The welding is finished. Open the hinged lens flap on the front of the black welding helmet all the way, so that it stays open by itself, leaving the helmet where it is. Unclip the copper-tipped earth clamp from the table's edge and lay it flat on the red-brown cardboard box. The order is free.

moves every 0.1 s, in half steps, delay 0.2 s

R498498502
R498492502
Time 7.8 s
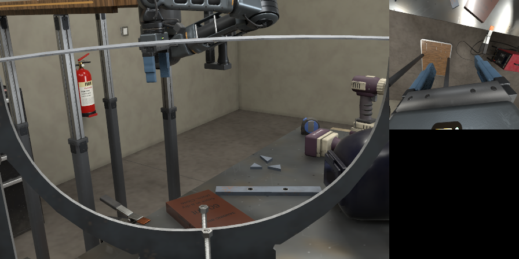C517 R472556566503600494469495405094e552510602

R498478502e500482500
R498462502e500464500
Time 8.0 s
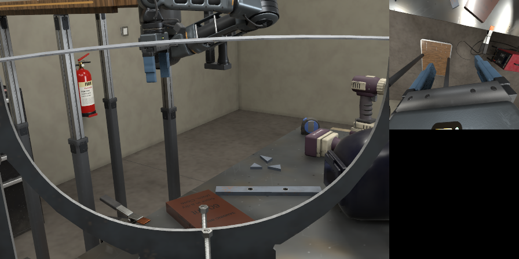C517 R472556566503600494469495405094e552510602

R498450500e500454500
R498448500e500454502
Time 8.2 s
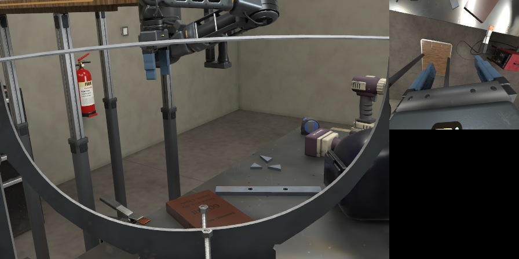C517 R472552566503600494469495405094e552508602

R498450502e500456502
R498460502e500462500
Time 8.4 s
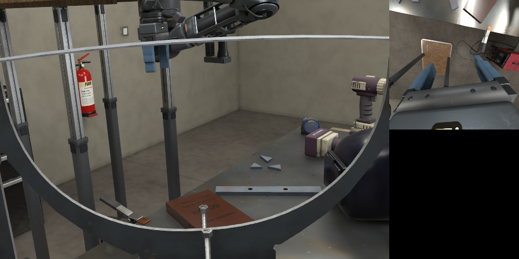C517 R472547566503600494469495405094e552503602

R498476502e502474498
hold
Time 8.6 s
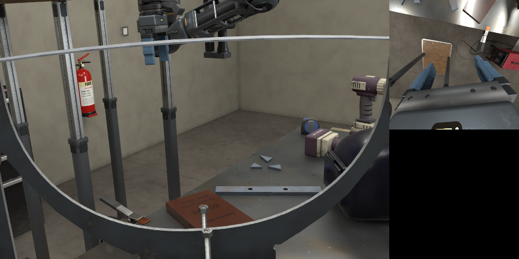C517 R472542566503600494469495405094e552498602

hold
hold
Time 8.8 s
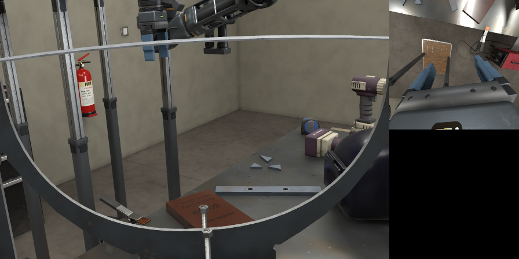C517 R472540566503600494469495405094e552494602

hold
hold
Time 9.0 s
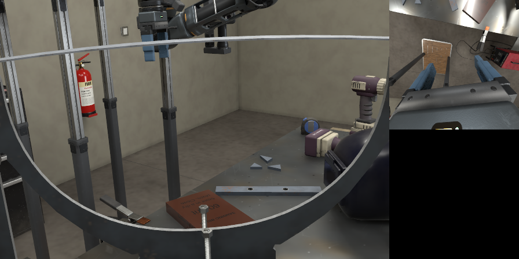C517 R472541566503600494469495405094e552494602

R496496498496504508500
R492494494492508516500
R492496492488510524500
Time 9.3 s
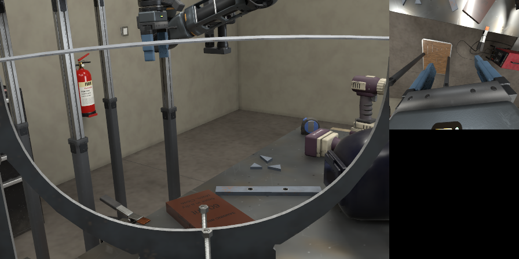C517 R472541566503600494469495405094e552494602

R492498492484512530500
R494498490482514532500
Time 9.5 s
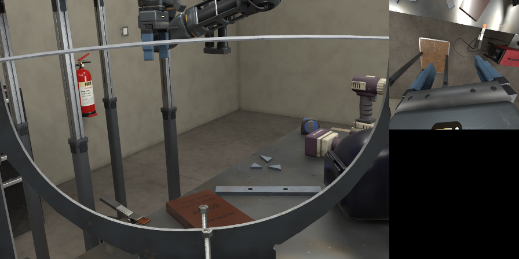C517 R471540565497600491467490406094e554498603

R494496488482514530500e528592526
R492498486482514530500
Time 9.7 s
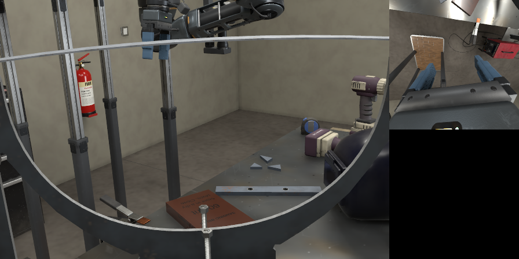C517 R470540564485598485464481409094e558506607

R490500484482512532500
R492500482482512532500
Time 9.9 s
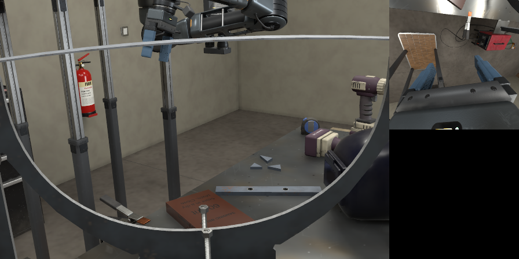C517 R470540563473594480462471412094e562515610

R490500480482512530500
R490502476480510530500
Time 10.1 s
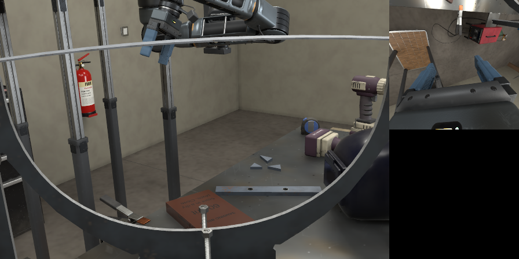C517 R469540561461589475462460417094e564526612

R490504474480510530500
R490508472478510530500
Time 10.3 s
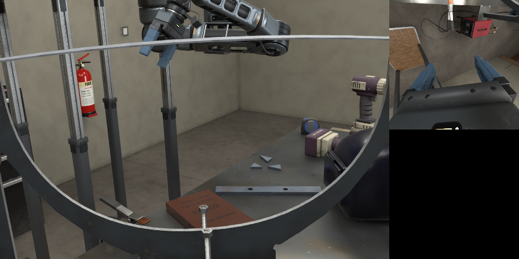C517 R468540558450582471463450422094e564537615

R490510470478508530500
R490510466478506530500e464616514
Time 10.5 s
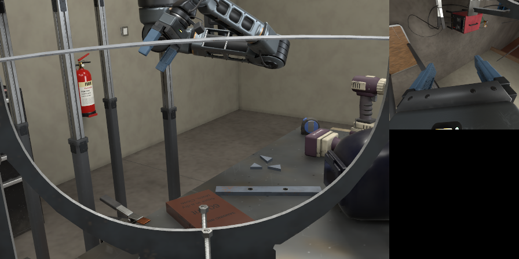C517 R467541556440573468467440427094e563548617

R488512462478506530500
R486516458476506530500
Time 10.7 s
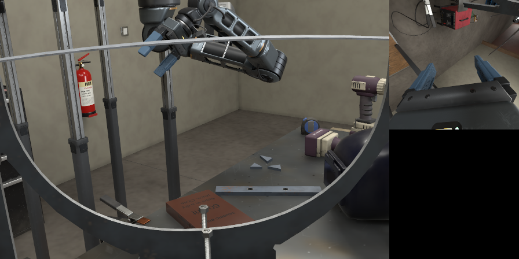C517 R467542552431563464472431434094e561560619

R486518456476504530500
R486520454476502528500
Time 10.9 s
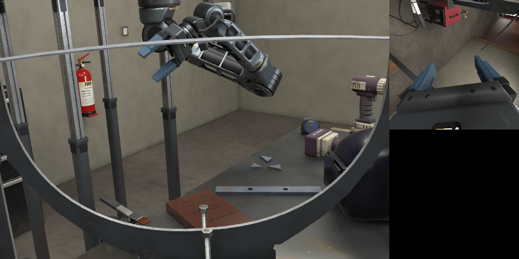C517 R466544548423551461479422440094e556572620

R484522452476502528500
R484524450474500528500
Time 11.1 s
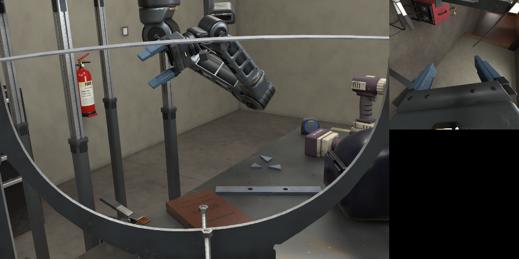C517 R464546543417538459487415448094e550584622

R484526448474498528500
R484524448476498528500
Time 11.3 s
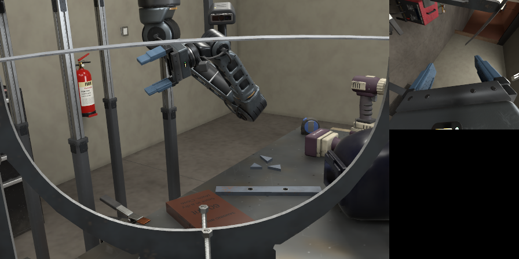C517 R463548537413525457496410457094e542594622

R482524450476496528500
R480524450474494528500
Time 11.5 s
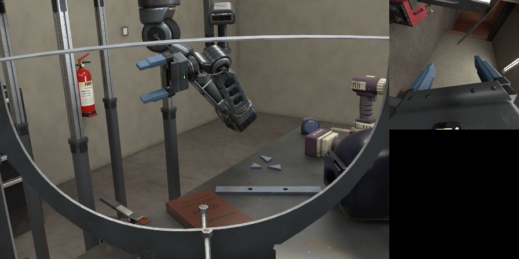C517 R462551531412511454506406466094e533603623

R482524452474492528500
R482522456474490526500
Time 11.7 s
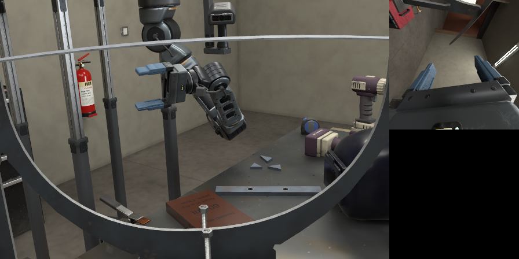C517 R460554526412497453517405475094e524610623

R482520460474488526500
R482520466476486526500
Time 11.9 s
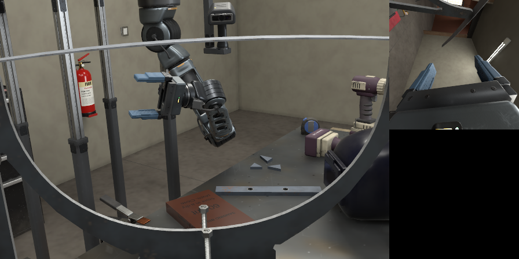C517 R458557520414483452528405485094e515616623

R482520474478484524500
R484522484480478522500
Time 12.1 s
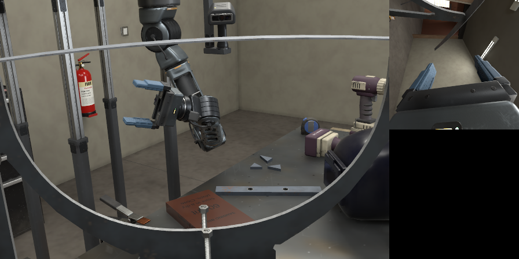C517 R457559515418469451537407496094e506620623

R486526494482474520500
R486534510484470516500
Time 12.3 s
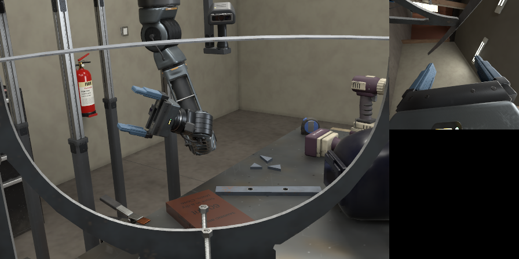C517 R455562512425458450546411506094e498623624

R488546522490466510500
R490562534498464502500
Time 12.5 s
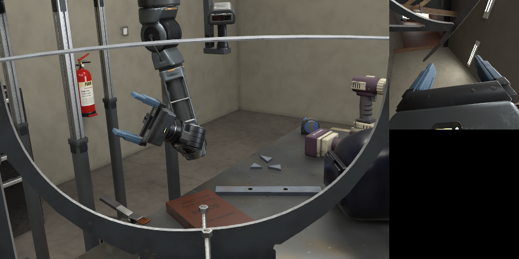C517 R454565511433449446552416516094e489626627

R490578542506466494500
R490592542514472486500
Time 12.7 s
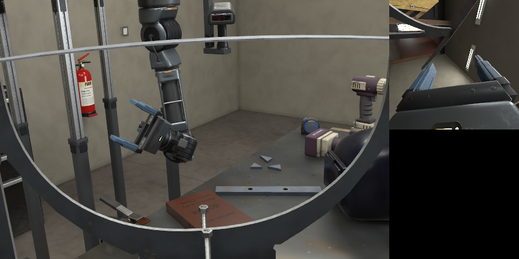C517 R453570513443444440552419527094e477629634

R490600540518478478500
R492606536522486474500
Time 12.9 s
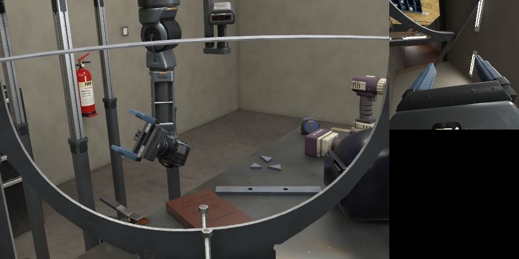C517 R452579517451446432547417532094e460630643

R492608534524494472500
R492612530524498470500
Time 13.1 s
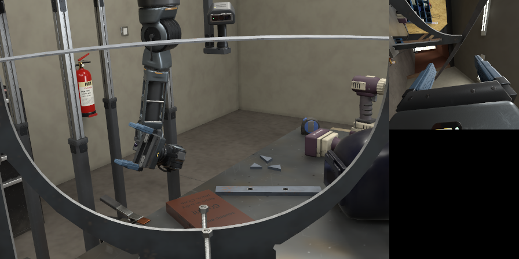C517 R451590522454455424537412530094e447628650

R492614526524504470500e486492520
R492612524522508470500
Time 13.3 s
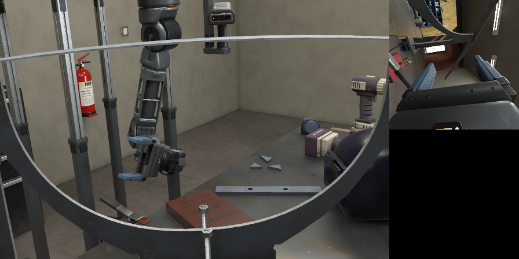C517 R451602525452467419527406522094e442626655

R492610522520512472500
R492590518518512478500
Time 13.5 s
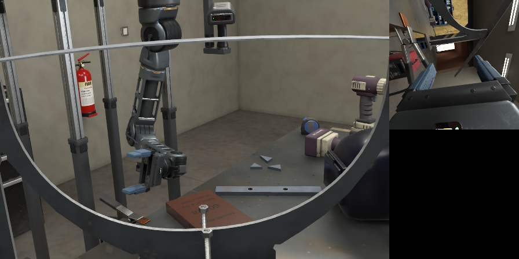C517 R450615528449480417517402514094e440625658

R496564512514510484500
R496532506508506490500
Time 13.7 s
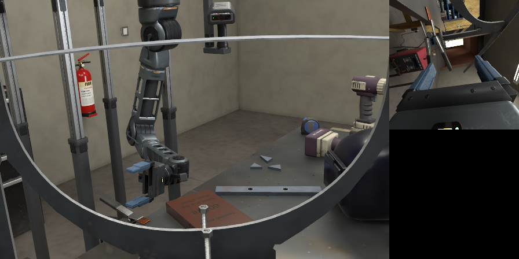C517 R449628530444492418507400506094e441625658

R498508502
hold
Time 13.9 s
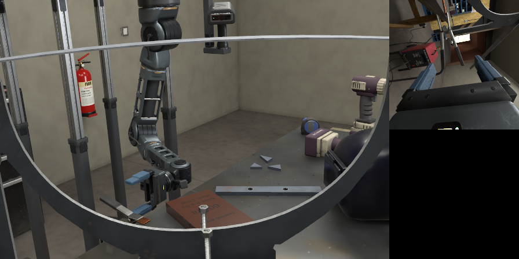C517 R449636532441500419501400500094e443626658

hold
hold
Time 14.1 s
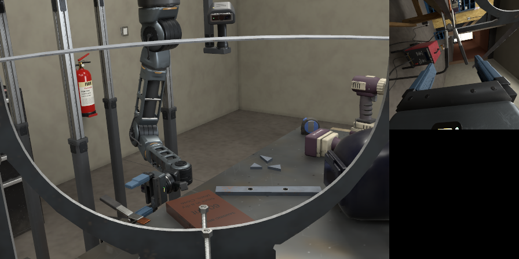C517 R449637532440502420499400499094e443626658

hold
R498496502
R498494502
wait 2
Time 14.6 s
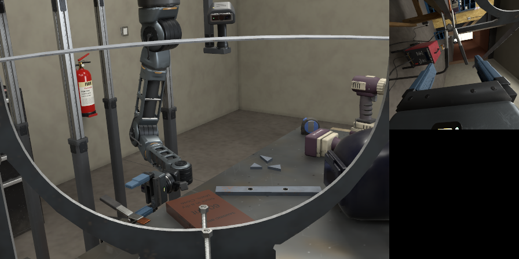C517 R449637532440502420499400499094e443626658

hold
R488496486
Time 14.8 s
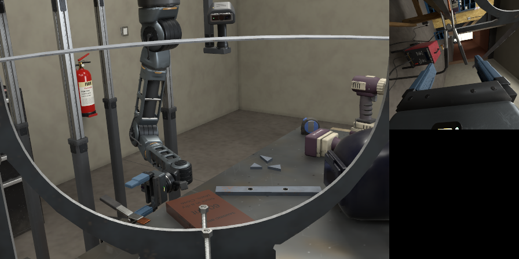C517 R449637532440502420499400499094e443626658

R478496470498500498500
R472496458e516506478
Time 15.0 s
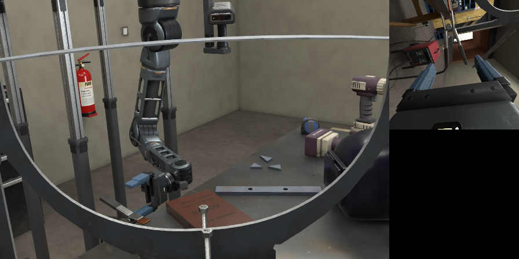C517 R448637531440502420499400499094e443626658

R468494456500500498500
R470496460
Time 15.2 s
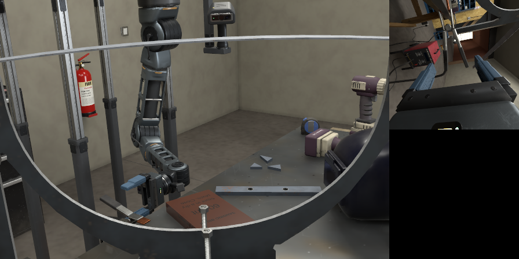C517 R446637527440502420498400499094e445627657

R472498466
R474498470
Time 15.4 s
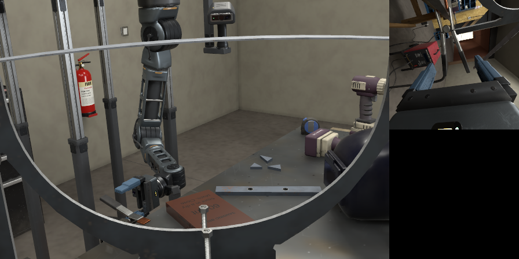C517 R442636522440502420498400499094e447627654

R478498474
R486498486
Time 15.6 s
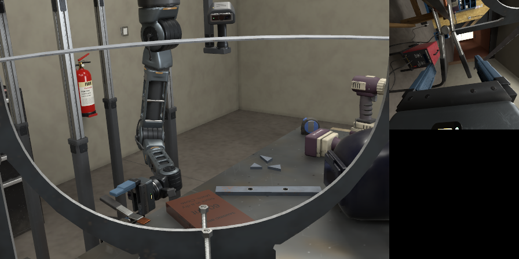C517 R439636518440502420498400499094e450628652

hold
hold
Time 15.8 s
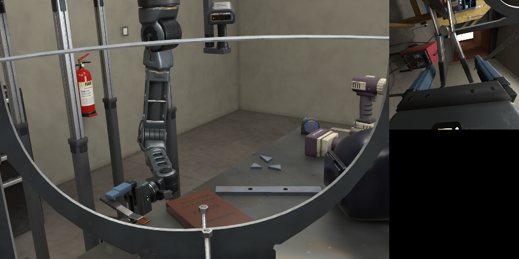C517 R437636515440502420498400499094e453629650

R500496502500500500460
R500496502500500500460
R500498502500500500460
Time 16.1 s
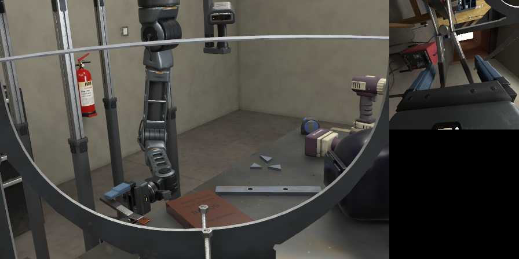C517 R437636515440502420498400499094e453629650

R498498502
R498496500500500500460
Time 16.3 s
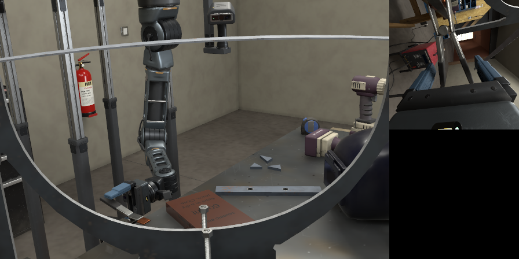C517 R437636515440502420498400499093e453629650

R498496500500500498460
R498498502500500498460
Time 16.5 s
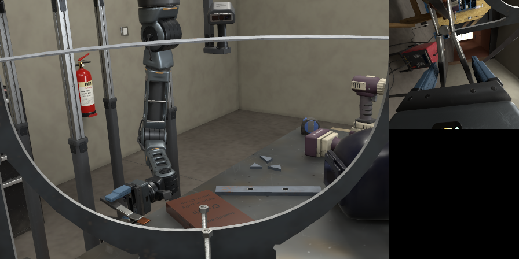C517 R437636515440502420498400499075e453629650

R498496502500500500490
R498496502500500500490
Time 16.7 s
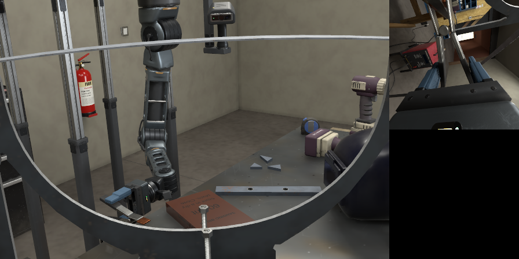C517 R437636515440502420497400499067e453629650

R498496502500500500490
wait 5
R488496510
R476496520
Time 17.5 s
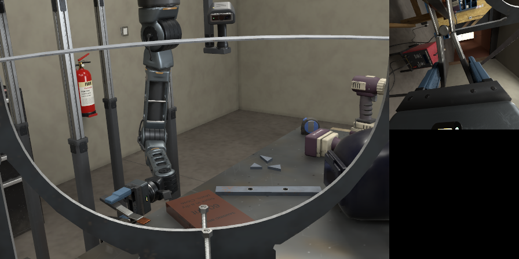C517 R437636515440503420497400499067e453629650

R466496526
R466496526
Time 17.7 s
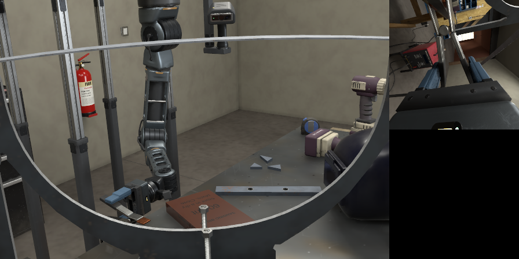C517 R437636515440503420497400499067e453629650

R466496524
R470496522
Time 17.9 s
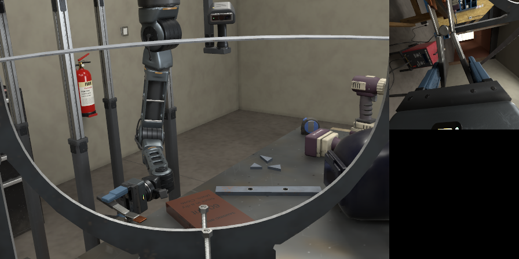C517 R434636518440503420497400499067e450628653

R486496512498500500490
R496496504498500500490
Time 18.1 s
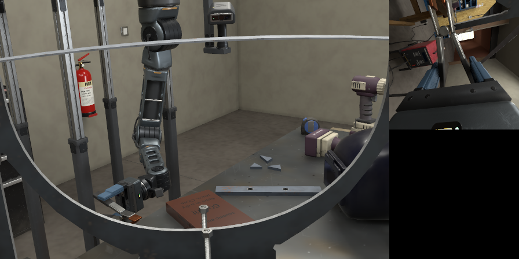C517 R430637520440503420498400499076e447627655

R498496502500500500490
R498496502500500500490
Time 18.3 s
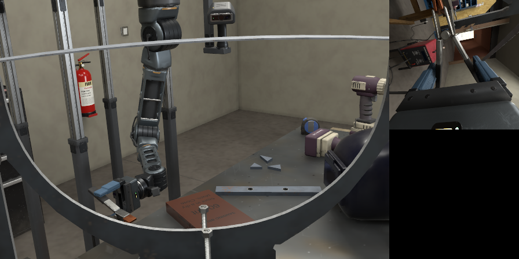C517 R429636522440502420497400499087e445627656

R498496502500500500490
hold
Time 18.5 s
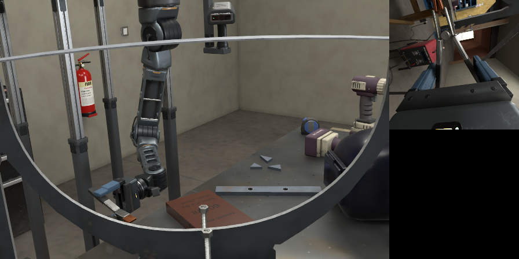C517 R429637522440502420498400499088e445627656

hold
R500496502498500500500
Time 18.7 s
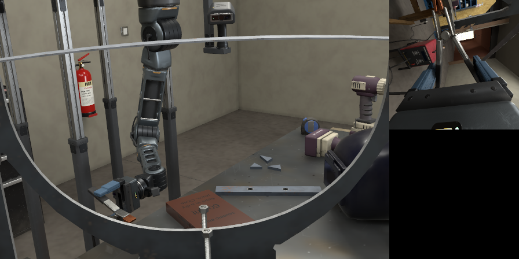C517 R428637522440503420498400499088e445627656

hold
hold
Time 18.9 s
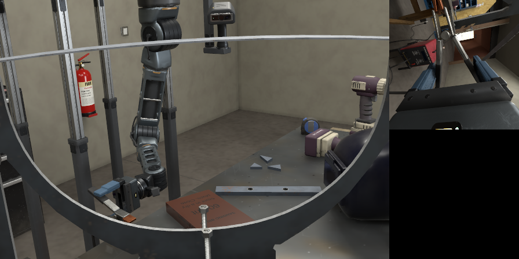C517 R428637522440503420498400498088e445627656

hold
hold
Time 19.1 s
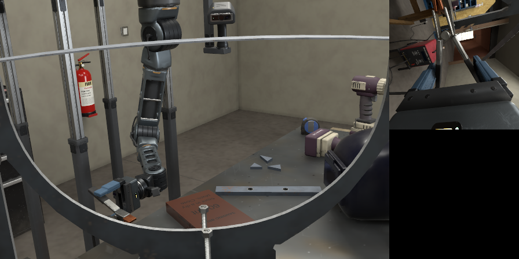C517 R429637522440502420498400499088e445627656

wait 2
R498468500504498504500e488498502
R496436498508496508500e484496502
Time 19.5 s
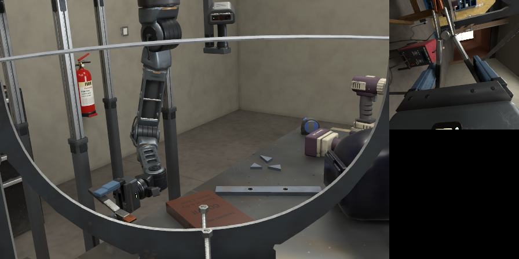C517 R429637522440502420498400499088e445627656

R496410498512496510500e488496502
R502396494516494512500e496500494
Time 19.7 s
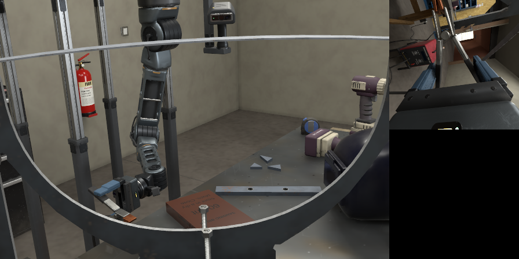C517 R429634522440502420499400498088e444627657

R528402482520490516500
R554418470522488520500
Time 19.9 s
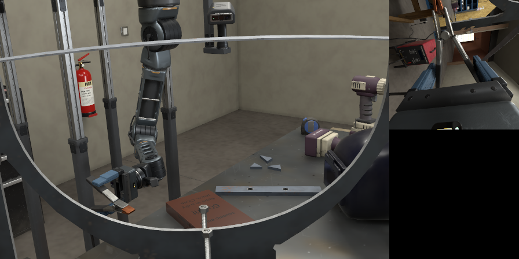C517 R428625521442504419503400493088e443626657

R576442458522486522500
R590462452522486520500
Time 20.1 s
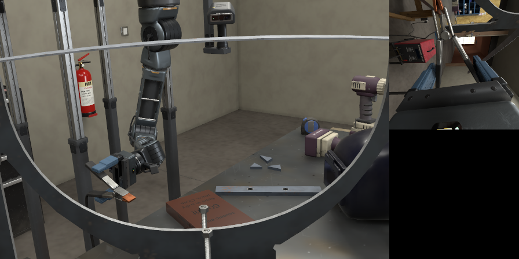C517 R431615520444507417509402485088e444627654

R596470450522486520500
R596470452524484520500
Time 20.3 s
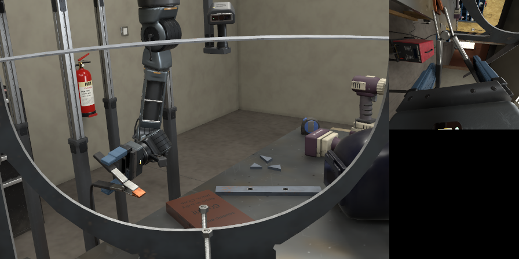C517 R439608515448510415518404477088e450628649

R596472452524484518500
R598476454522488516500
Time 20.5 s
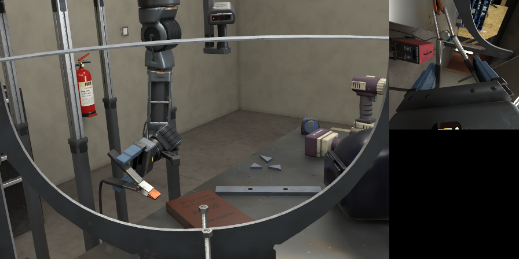C517 R447606511450513414524407472088e461630642

R600482456522490516500
R600490456522492514500
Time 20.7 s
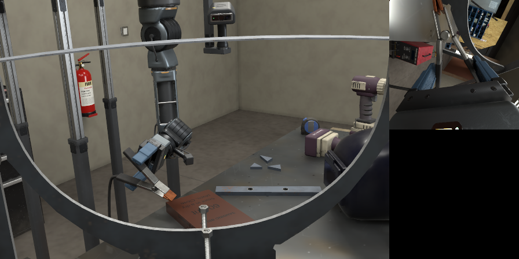C517 R460603504455518413535414464088e473629636

R600494458520496510500e606464452
R602496460520498510500
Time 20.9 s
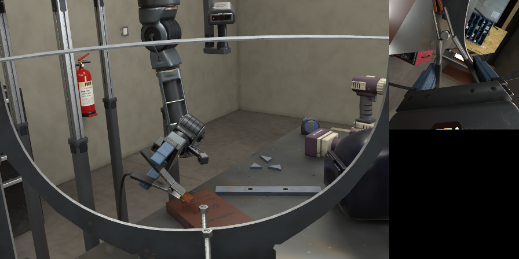C517 R471601499457523413541419458088e486627630

R604496462522498510500
R596498462524500508500
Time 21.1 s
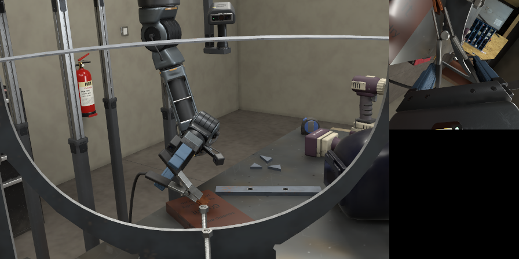C517 R481601494457528414545424453088e497623625

R572500472526506502500
R546502484528514496500
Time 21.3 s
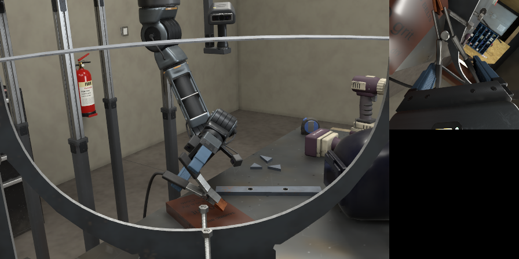C517 R493602489456533417548431447088e507618620

R522504494530520490500
R506504500528522488500
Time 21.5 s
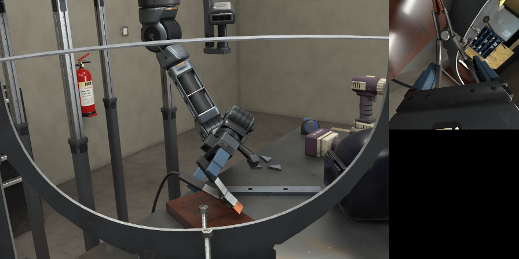C517 R501602486453540421548437439088e516612614

R500506504528524488500
R500506506528524490500
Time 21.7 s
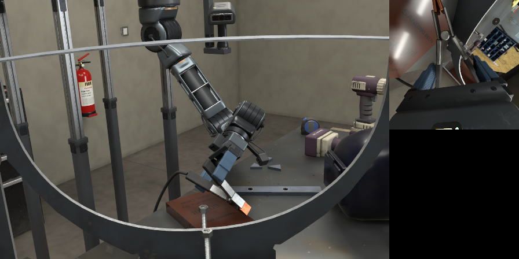C517 R504603485449550430541443429088e523605609

R500504506526524490500
R500504506526524488500
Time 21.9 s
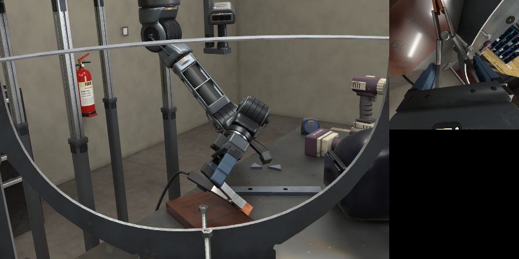C517 R504605485446560441532449420088e527599604

R498506506528522484500
R498510504528520480500
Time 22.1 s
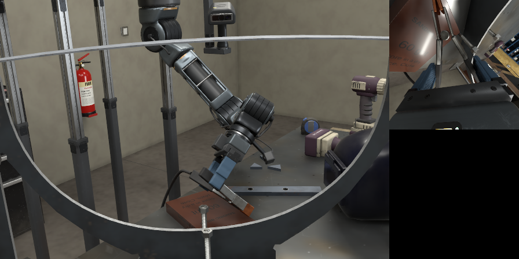C517 R504606485444565449525455414088e530593599

R496514506526516476500
R494516506524514474500
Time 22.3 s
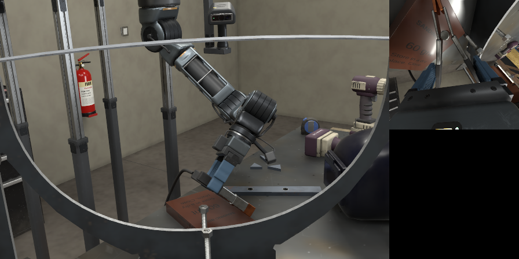C517 R504607486444574464513465407088e532587593

R494516506524514474500
R496516506526514474500
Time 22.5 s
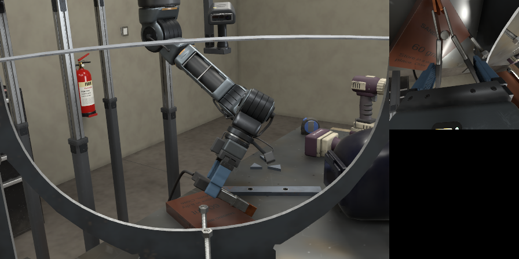C517 R504609486449582475504474404088e532581588

R496516506524514474500
R496516504522514472500
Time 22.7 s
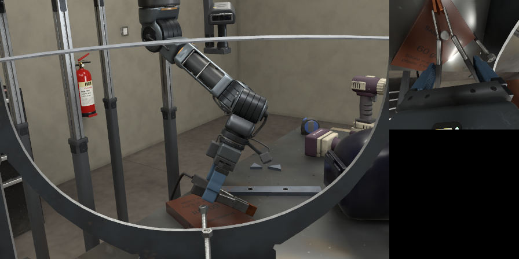C517 R503612486456589486497483402088e531576583

R498522504514510468500
R500526504506504464500
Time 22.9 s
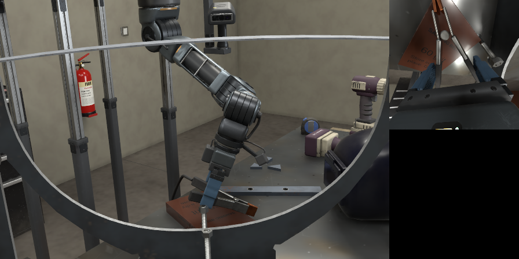C517 R502615487464593496491492401088e528572578

R500522504500502470500
R500514502500502478500
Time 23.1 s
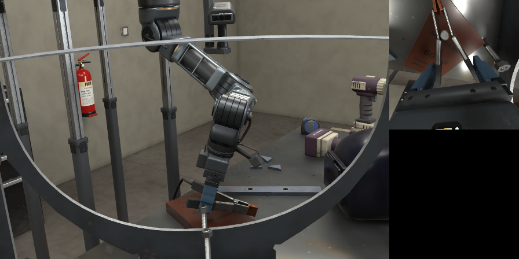C517 R502618487475597503486500401088e526569574

R500506502500502488500
hold
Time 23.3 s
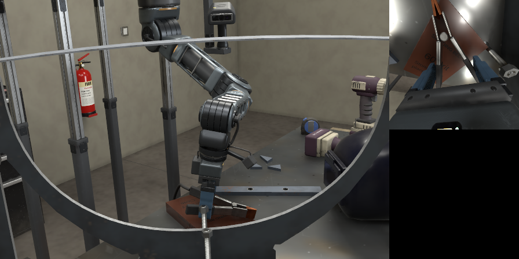C517 R502621487487599503486501401087e525569573

hold
hold
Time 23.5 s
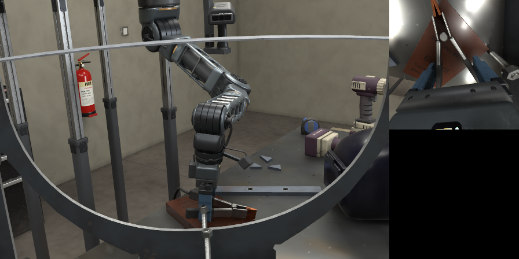C517 R502622487493600503485502401086e525569573

hold
hold
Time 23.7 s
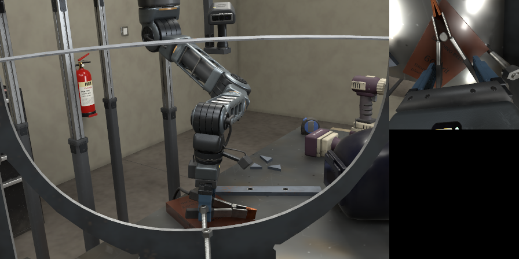C517 R502622487493600503485502401086e525569573

R500496504
hold
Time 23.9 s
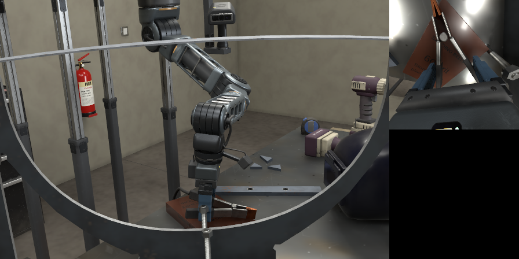C517 R502622487493600503485502401086e525569573

hold
hold
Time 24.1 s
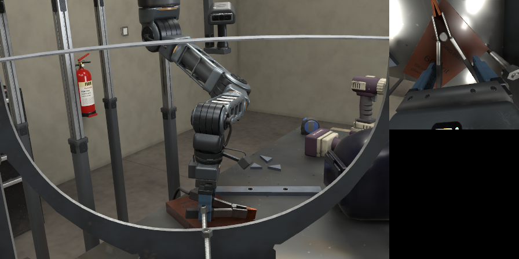C517 R502622487493600503485502401086e525569573

hold
hold
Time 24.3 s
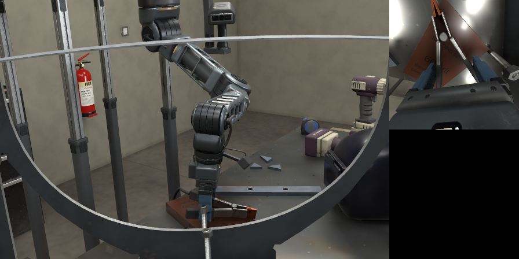C517 R502622487493600503485502401086e525569573

R498500502500500494500
R498508502500500490500
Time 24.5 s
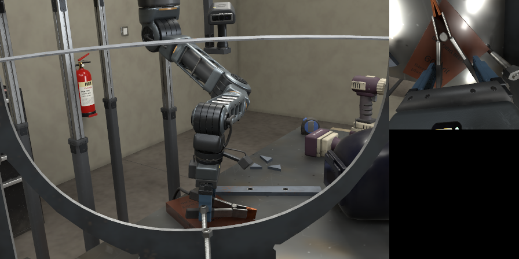C517 R502622487493600503485502401086e525569573

R496510502498500488500
R498510502498500486500
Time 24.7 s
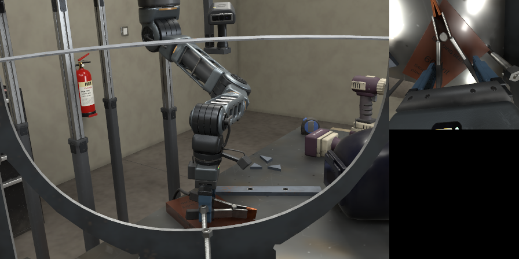C517 R502623487494600503486502401086e525569573

R498510502498502486500
R498510502498500488510
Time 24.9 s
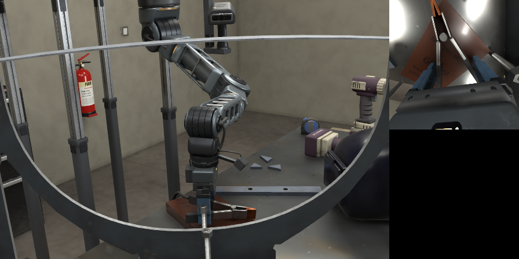C517 R502625487499600502486502401086e524570573

hold
R498498504
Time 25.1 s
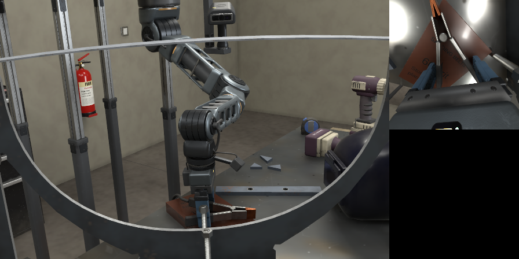C517 R502627487506600501486502401086e524570573

hold
hold
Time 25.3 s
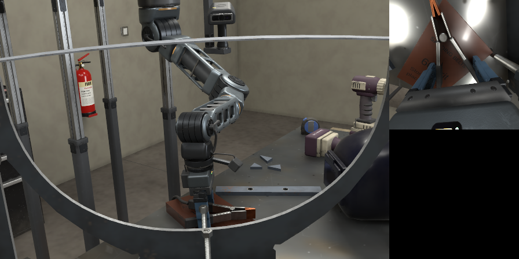C517 R502627487507600501486502401086e523570573

hold
hold
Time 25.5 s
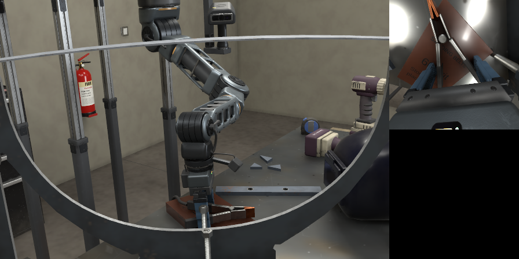C517 R502627487507600501486502401094e523570573

hold
hold
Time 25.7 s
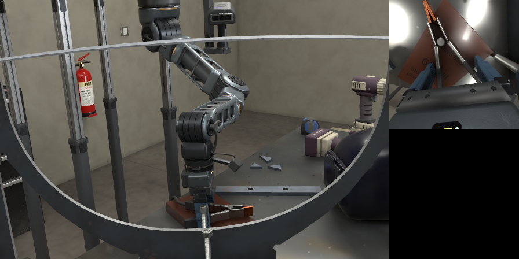C517 R502627487507600501486502401094e523570573

hold
hold
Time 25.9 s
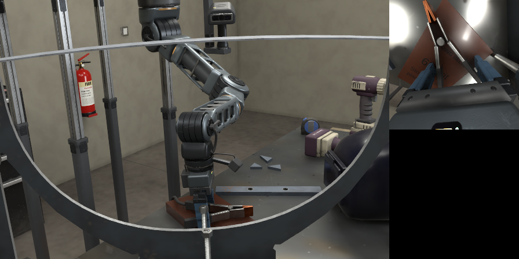C517 R502627487507600501486502401094e523570573

hold
hold
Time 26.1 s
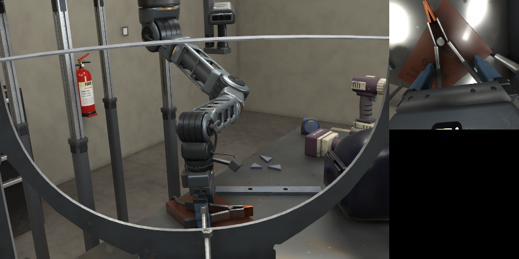C517 R502627487507600501486502401094e523570573

hold
R502472502
R508446502
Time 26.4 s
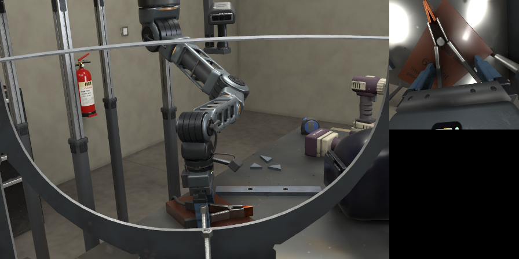C517 R502627487507600501486502401094e523570573

R522430504500500496500
R538428508500498492500
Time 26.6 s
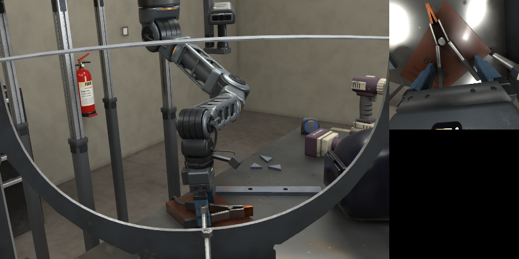C517 R502623487507600501486502401094e524569573

R562434516500496484500
R584440522500494476464e544452516
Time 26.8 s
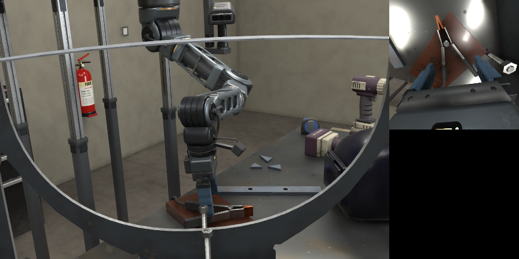C517 R505616488509600501486502401094e526566573

R596444526498494470500e554432520
R600446526498494468500e550432522
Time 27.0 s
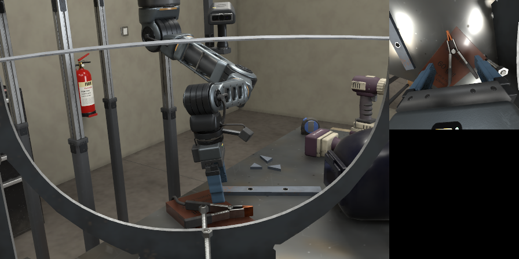C517 R513610490516599501488503401094e530562574

R598452526498494466500e542434520
R594458526498494464500e536438520
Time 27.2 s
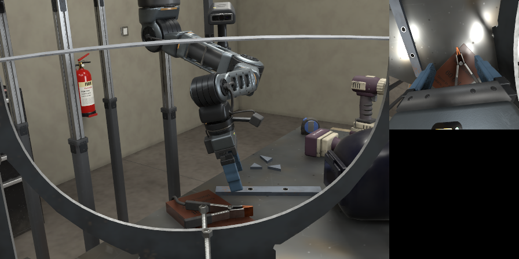C517 R521605491525597501490503401094e536555576

R590462526498494462500e528450518
R586466524498494462500e522462518
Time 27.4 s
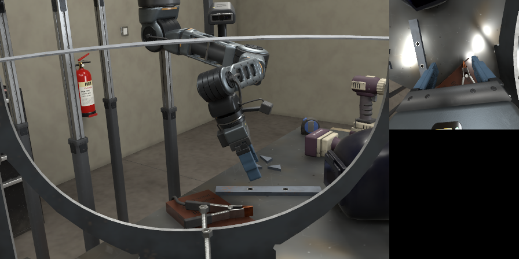C517 R532601494537593501493503400081e540548578

R582470522498496464500e518454512
R580474522498496464500e516458514
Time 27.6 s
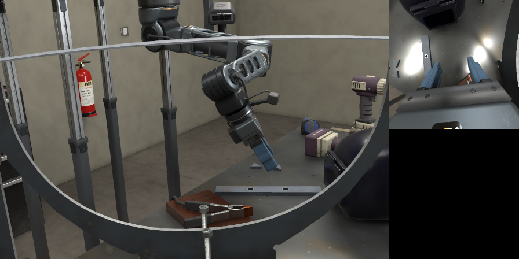C517 R545596497553585501496503400059e544542581

R578476522496496462500e512472510
R572478520496496464500e508468508
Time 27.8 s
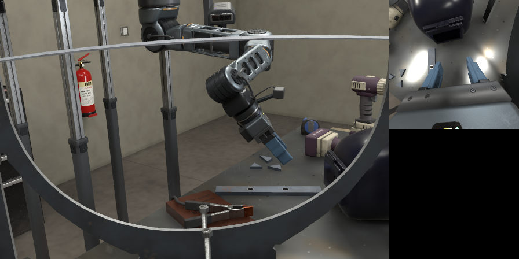C517 R554594500564577501498503400058e546537582

R558482516498498472500e504466502
R542484512498498478500e502476500
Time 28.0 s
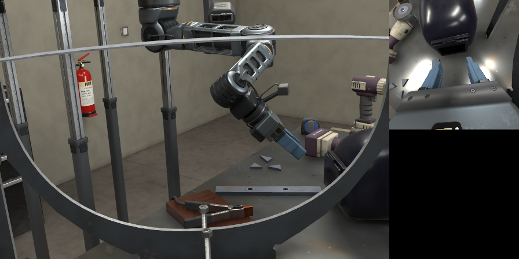C517 R562592502574567501500502400058e548534584

R520494508
R506492504
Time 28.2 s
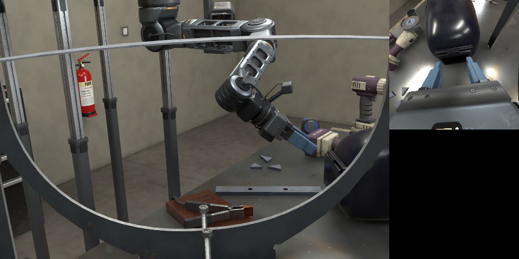C517 R568591503580560502501501400058e548530584

hold
hold
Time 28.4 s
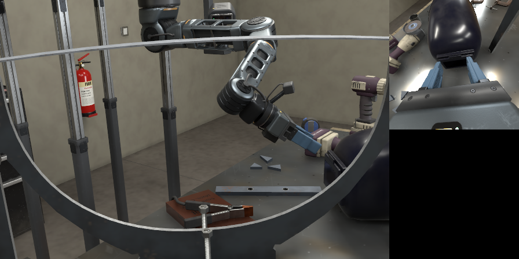C517 R570590504582558502502500400058e548529585

hold
hold
R496496500
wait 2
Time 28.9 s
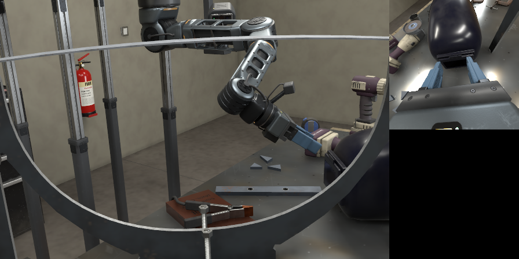C517 R570590504582558502502501400058e548529585

hold
R514506502500502498497
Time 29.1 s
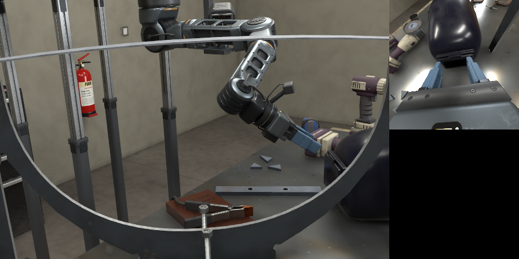C517 R570590504582558502502501400058e548529585

R532516502
R542522502500502500500
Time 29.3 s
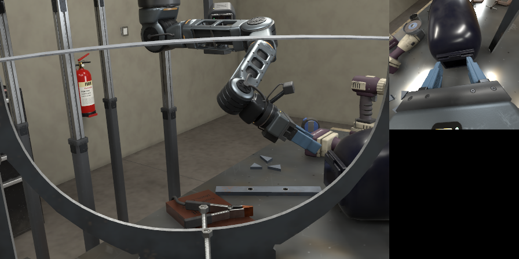C517 R570590504582558501501500400058e548529585

R540522500500504500500
R532516502500504500497
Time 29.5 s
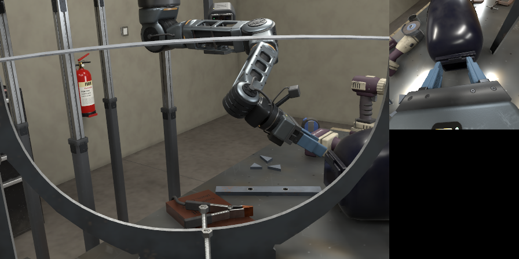C517 R575593504582557501501501400057e549530585

R520510502
R514508502
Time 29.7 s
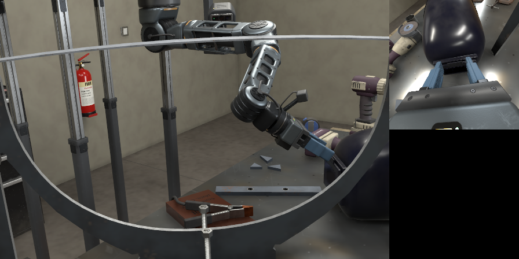C517 R578595504582557500500501400055e549532586

R512506502
R508502502
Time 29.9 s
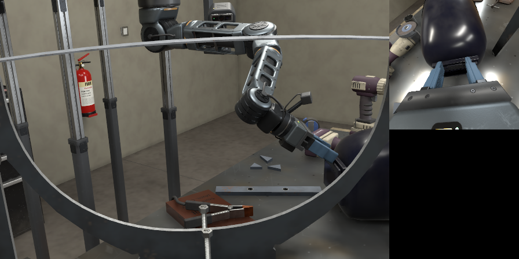C517 R581597504582557500499501400052e550533587

hold
hold
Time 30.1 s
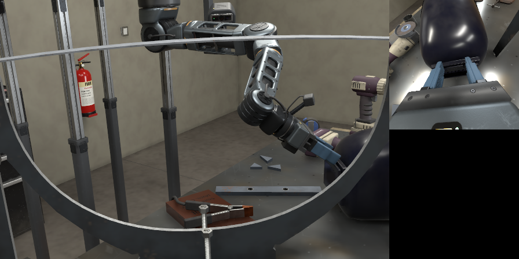C517 R583598504582557500499501400052e550533587

R498496502498500500497
hold
hold
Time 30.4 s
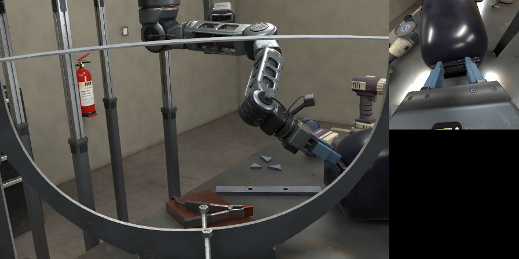C517 R583598504582557500499501400052e550533587

hold
hold
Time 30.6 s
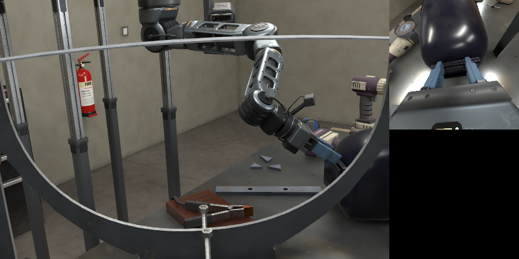C517 R583598504582557499499500400052e550533588

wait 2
R498496500500500500497
hold
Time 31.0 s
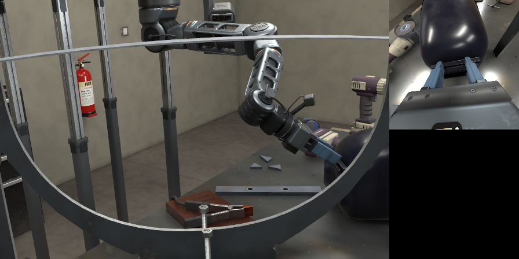C517 R583598504582557499499500400049e550533588

R498496502500500500497
hold
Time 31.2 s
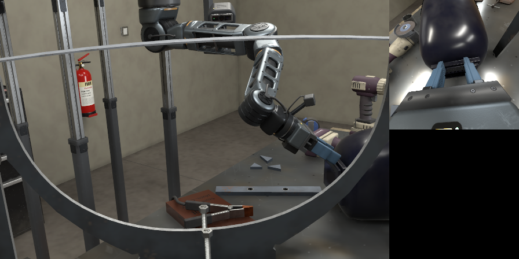C517 R583598504582557499499500400046e550533587

R500496502500500500497
hold
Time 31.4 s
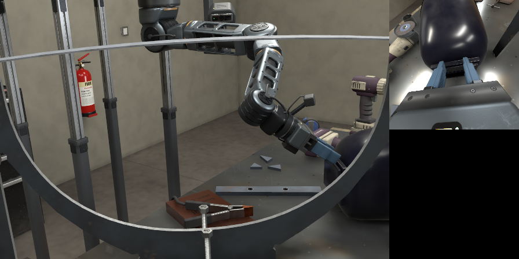C517 R583598504582558499499500400043e550533587

R498496502500500500497
hold
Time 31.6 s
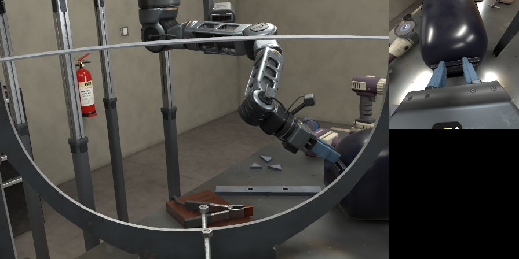C517 R583598504582558499499500400040e550533587

hold
hold
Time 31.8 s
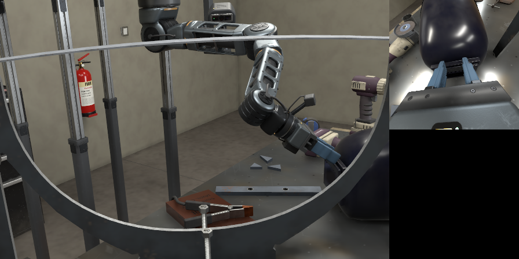C517 R583598504582558499499500400040e550533587

hold
R490496502
R480498502
R468502500
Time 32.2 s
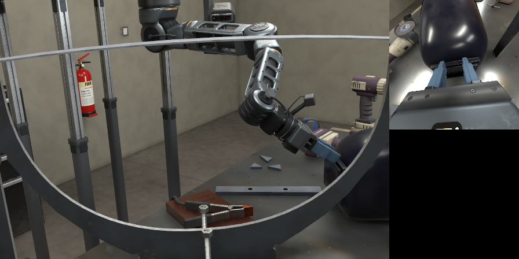C517 R583598504582558499499500400040e550533588

R460506500
R452512502
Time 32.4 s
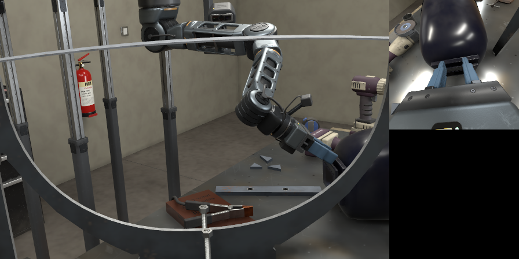C517 R580598504582558499499500400040e550533587

R450518502
R450526502
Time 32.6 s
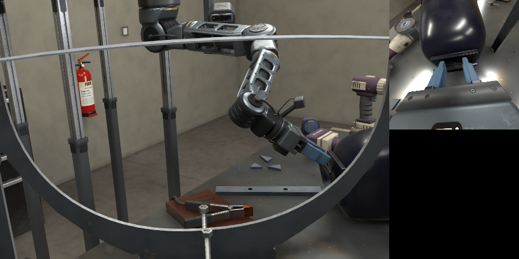C517 R576599504582558499499500400040e549534586

R454532502
R458540502
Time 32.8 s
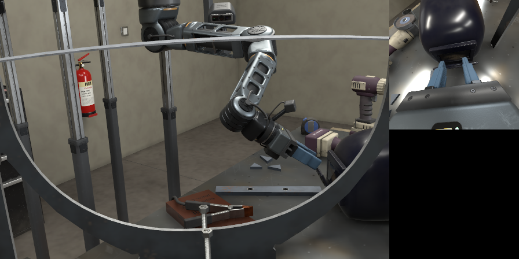C517 R570602504582557499499500400040e548536585

R464544502
R472546502
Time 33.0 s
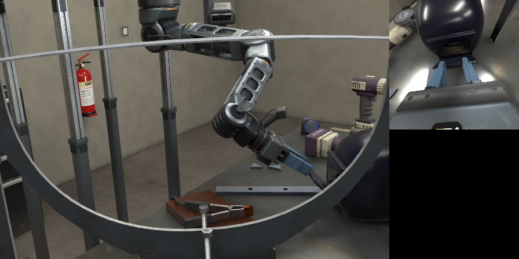C517 R565606504582558499499500400040e547538583

R480546502
R486546502
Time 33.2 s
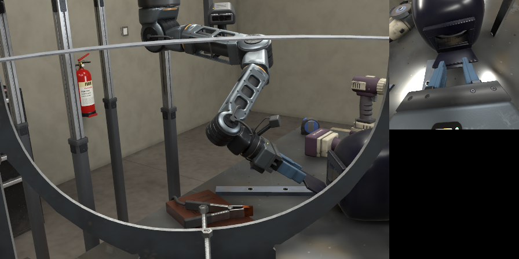C517 R562611504582558499499500400040e545542582

R492542502500500498500
R496536502
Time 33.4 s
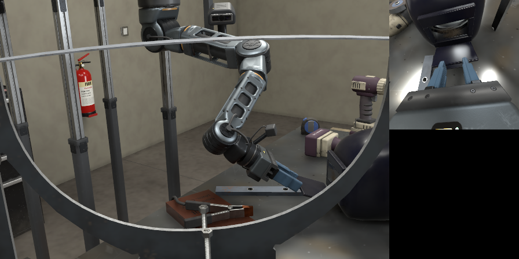C517 R560617504582558499499500400040e543545581

R498530502
R500526502
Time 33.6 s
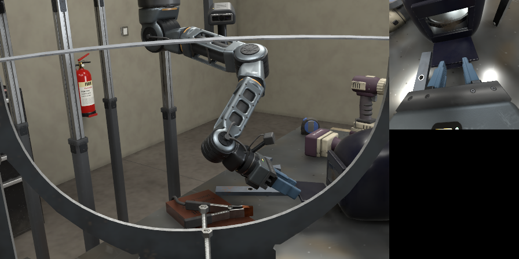C517 R559622504582557499499500400040e542548580

R502520502
R504512502
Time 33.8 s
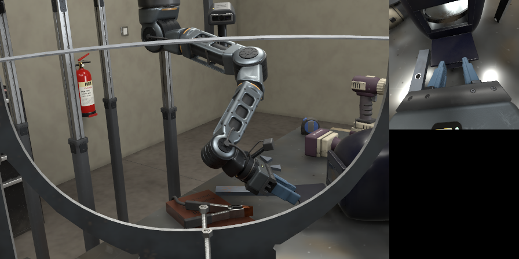C517 R559625504582557499499500400040e540551579

R502508502500500502514
hold
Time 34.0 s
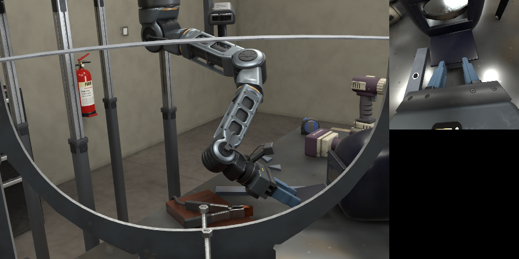C517 R559628504582557499499500400040e540552579

hold
hold
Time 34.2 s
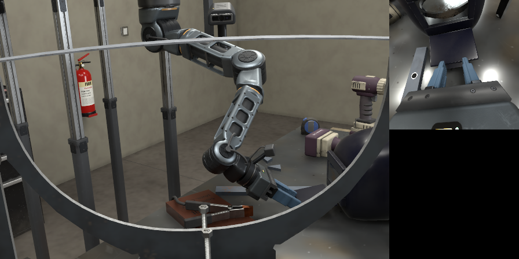C517 R559629504582557499499500400040e540553579

R500496502
hold
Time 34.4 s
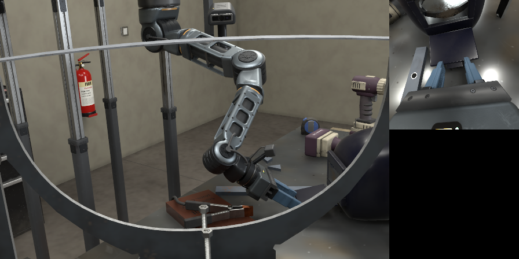C517 R559629504582558499499500400047e540553579

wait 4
R502496502
hold
hold
hold
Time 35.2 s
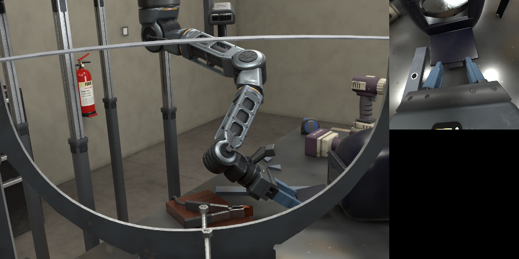C517 R560628504582558499499500400054e540553579

R482482502
R466464502500500500540e498474490
R456440500e496444480
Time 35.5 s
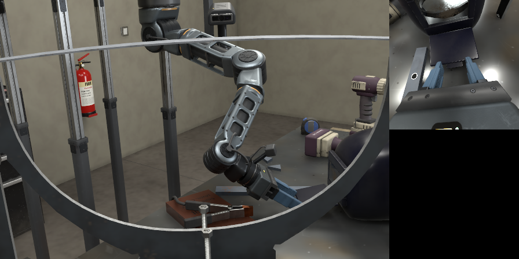C517 R560628504582558499499500400054e540553579

R456424500e498436482
R458416500e498440486
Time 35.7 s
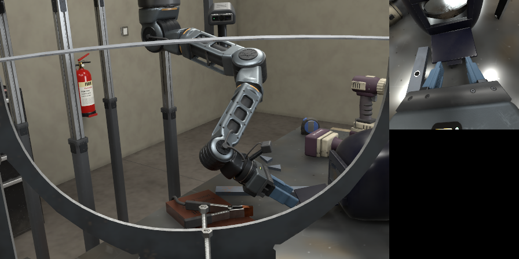C517 R556625504582558499499500400054e540550579

R464416502500498500500e494432484
R470428502e494438488
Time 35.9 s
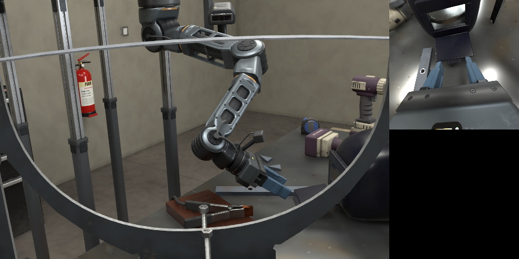C517 R552617504582558499498500400058e540543577

R478448502e496460494
R488472502
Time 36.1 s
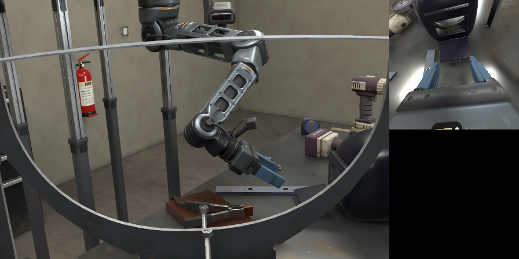C517 R548608504582558499499500400076e540536575

hold
hold
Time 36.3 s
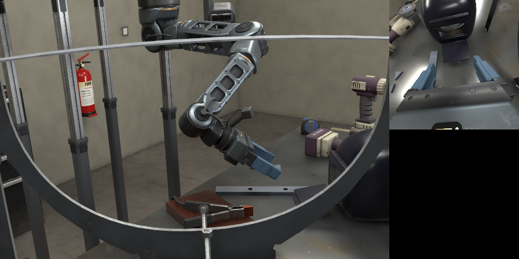C517 R545603504582558499499500400094e539531575

hold
hold
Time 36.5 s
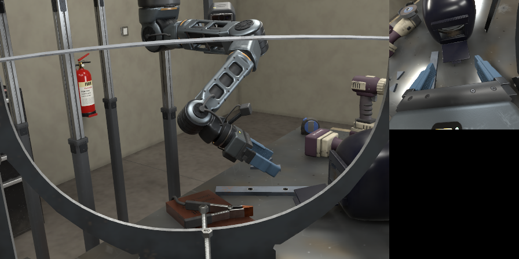C517 R545602504582558499499500400094e539530575

hold
hold
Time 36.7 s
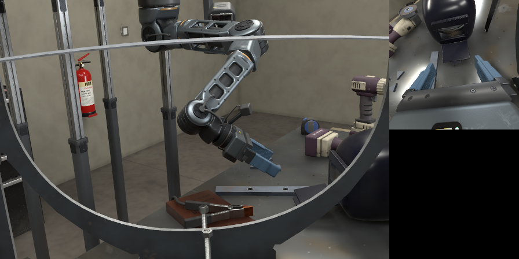C517 R545602504582558500499500400094e539530574

hold
hold
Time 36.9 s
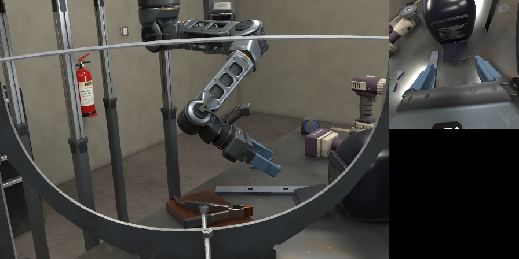C517 R545602504582558500499501400094e539530574

hold
hold
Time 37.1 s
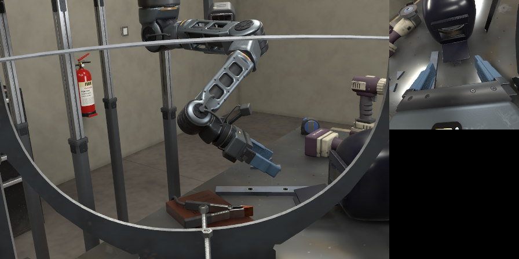C517 R545602504582558500499501400094e539530574

done
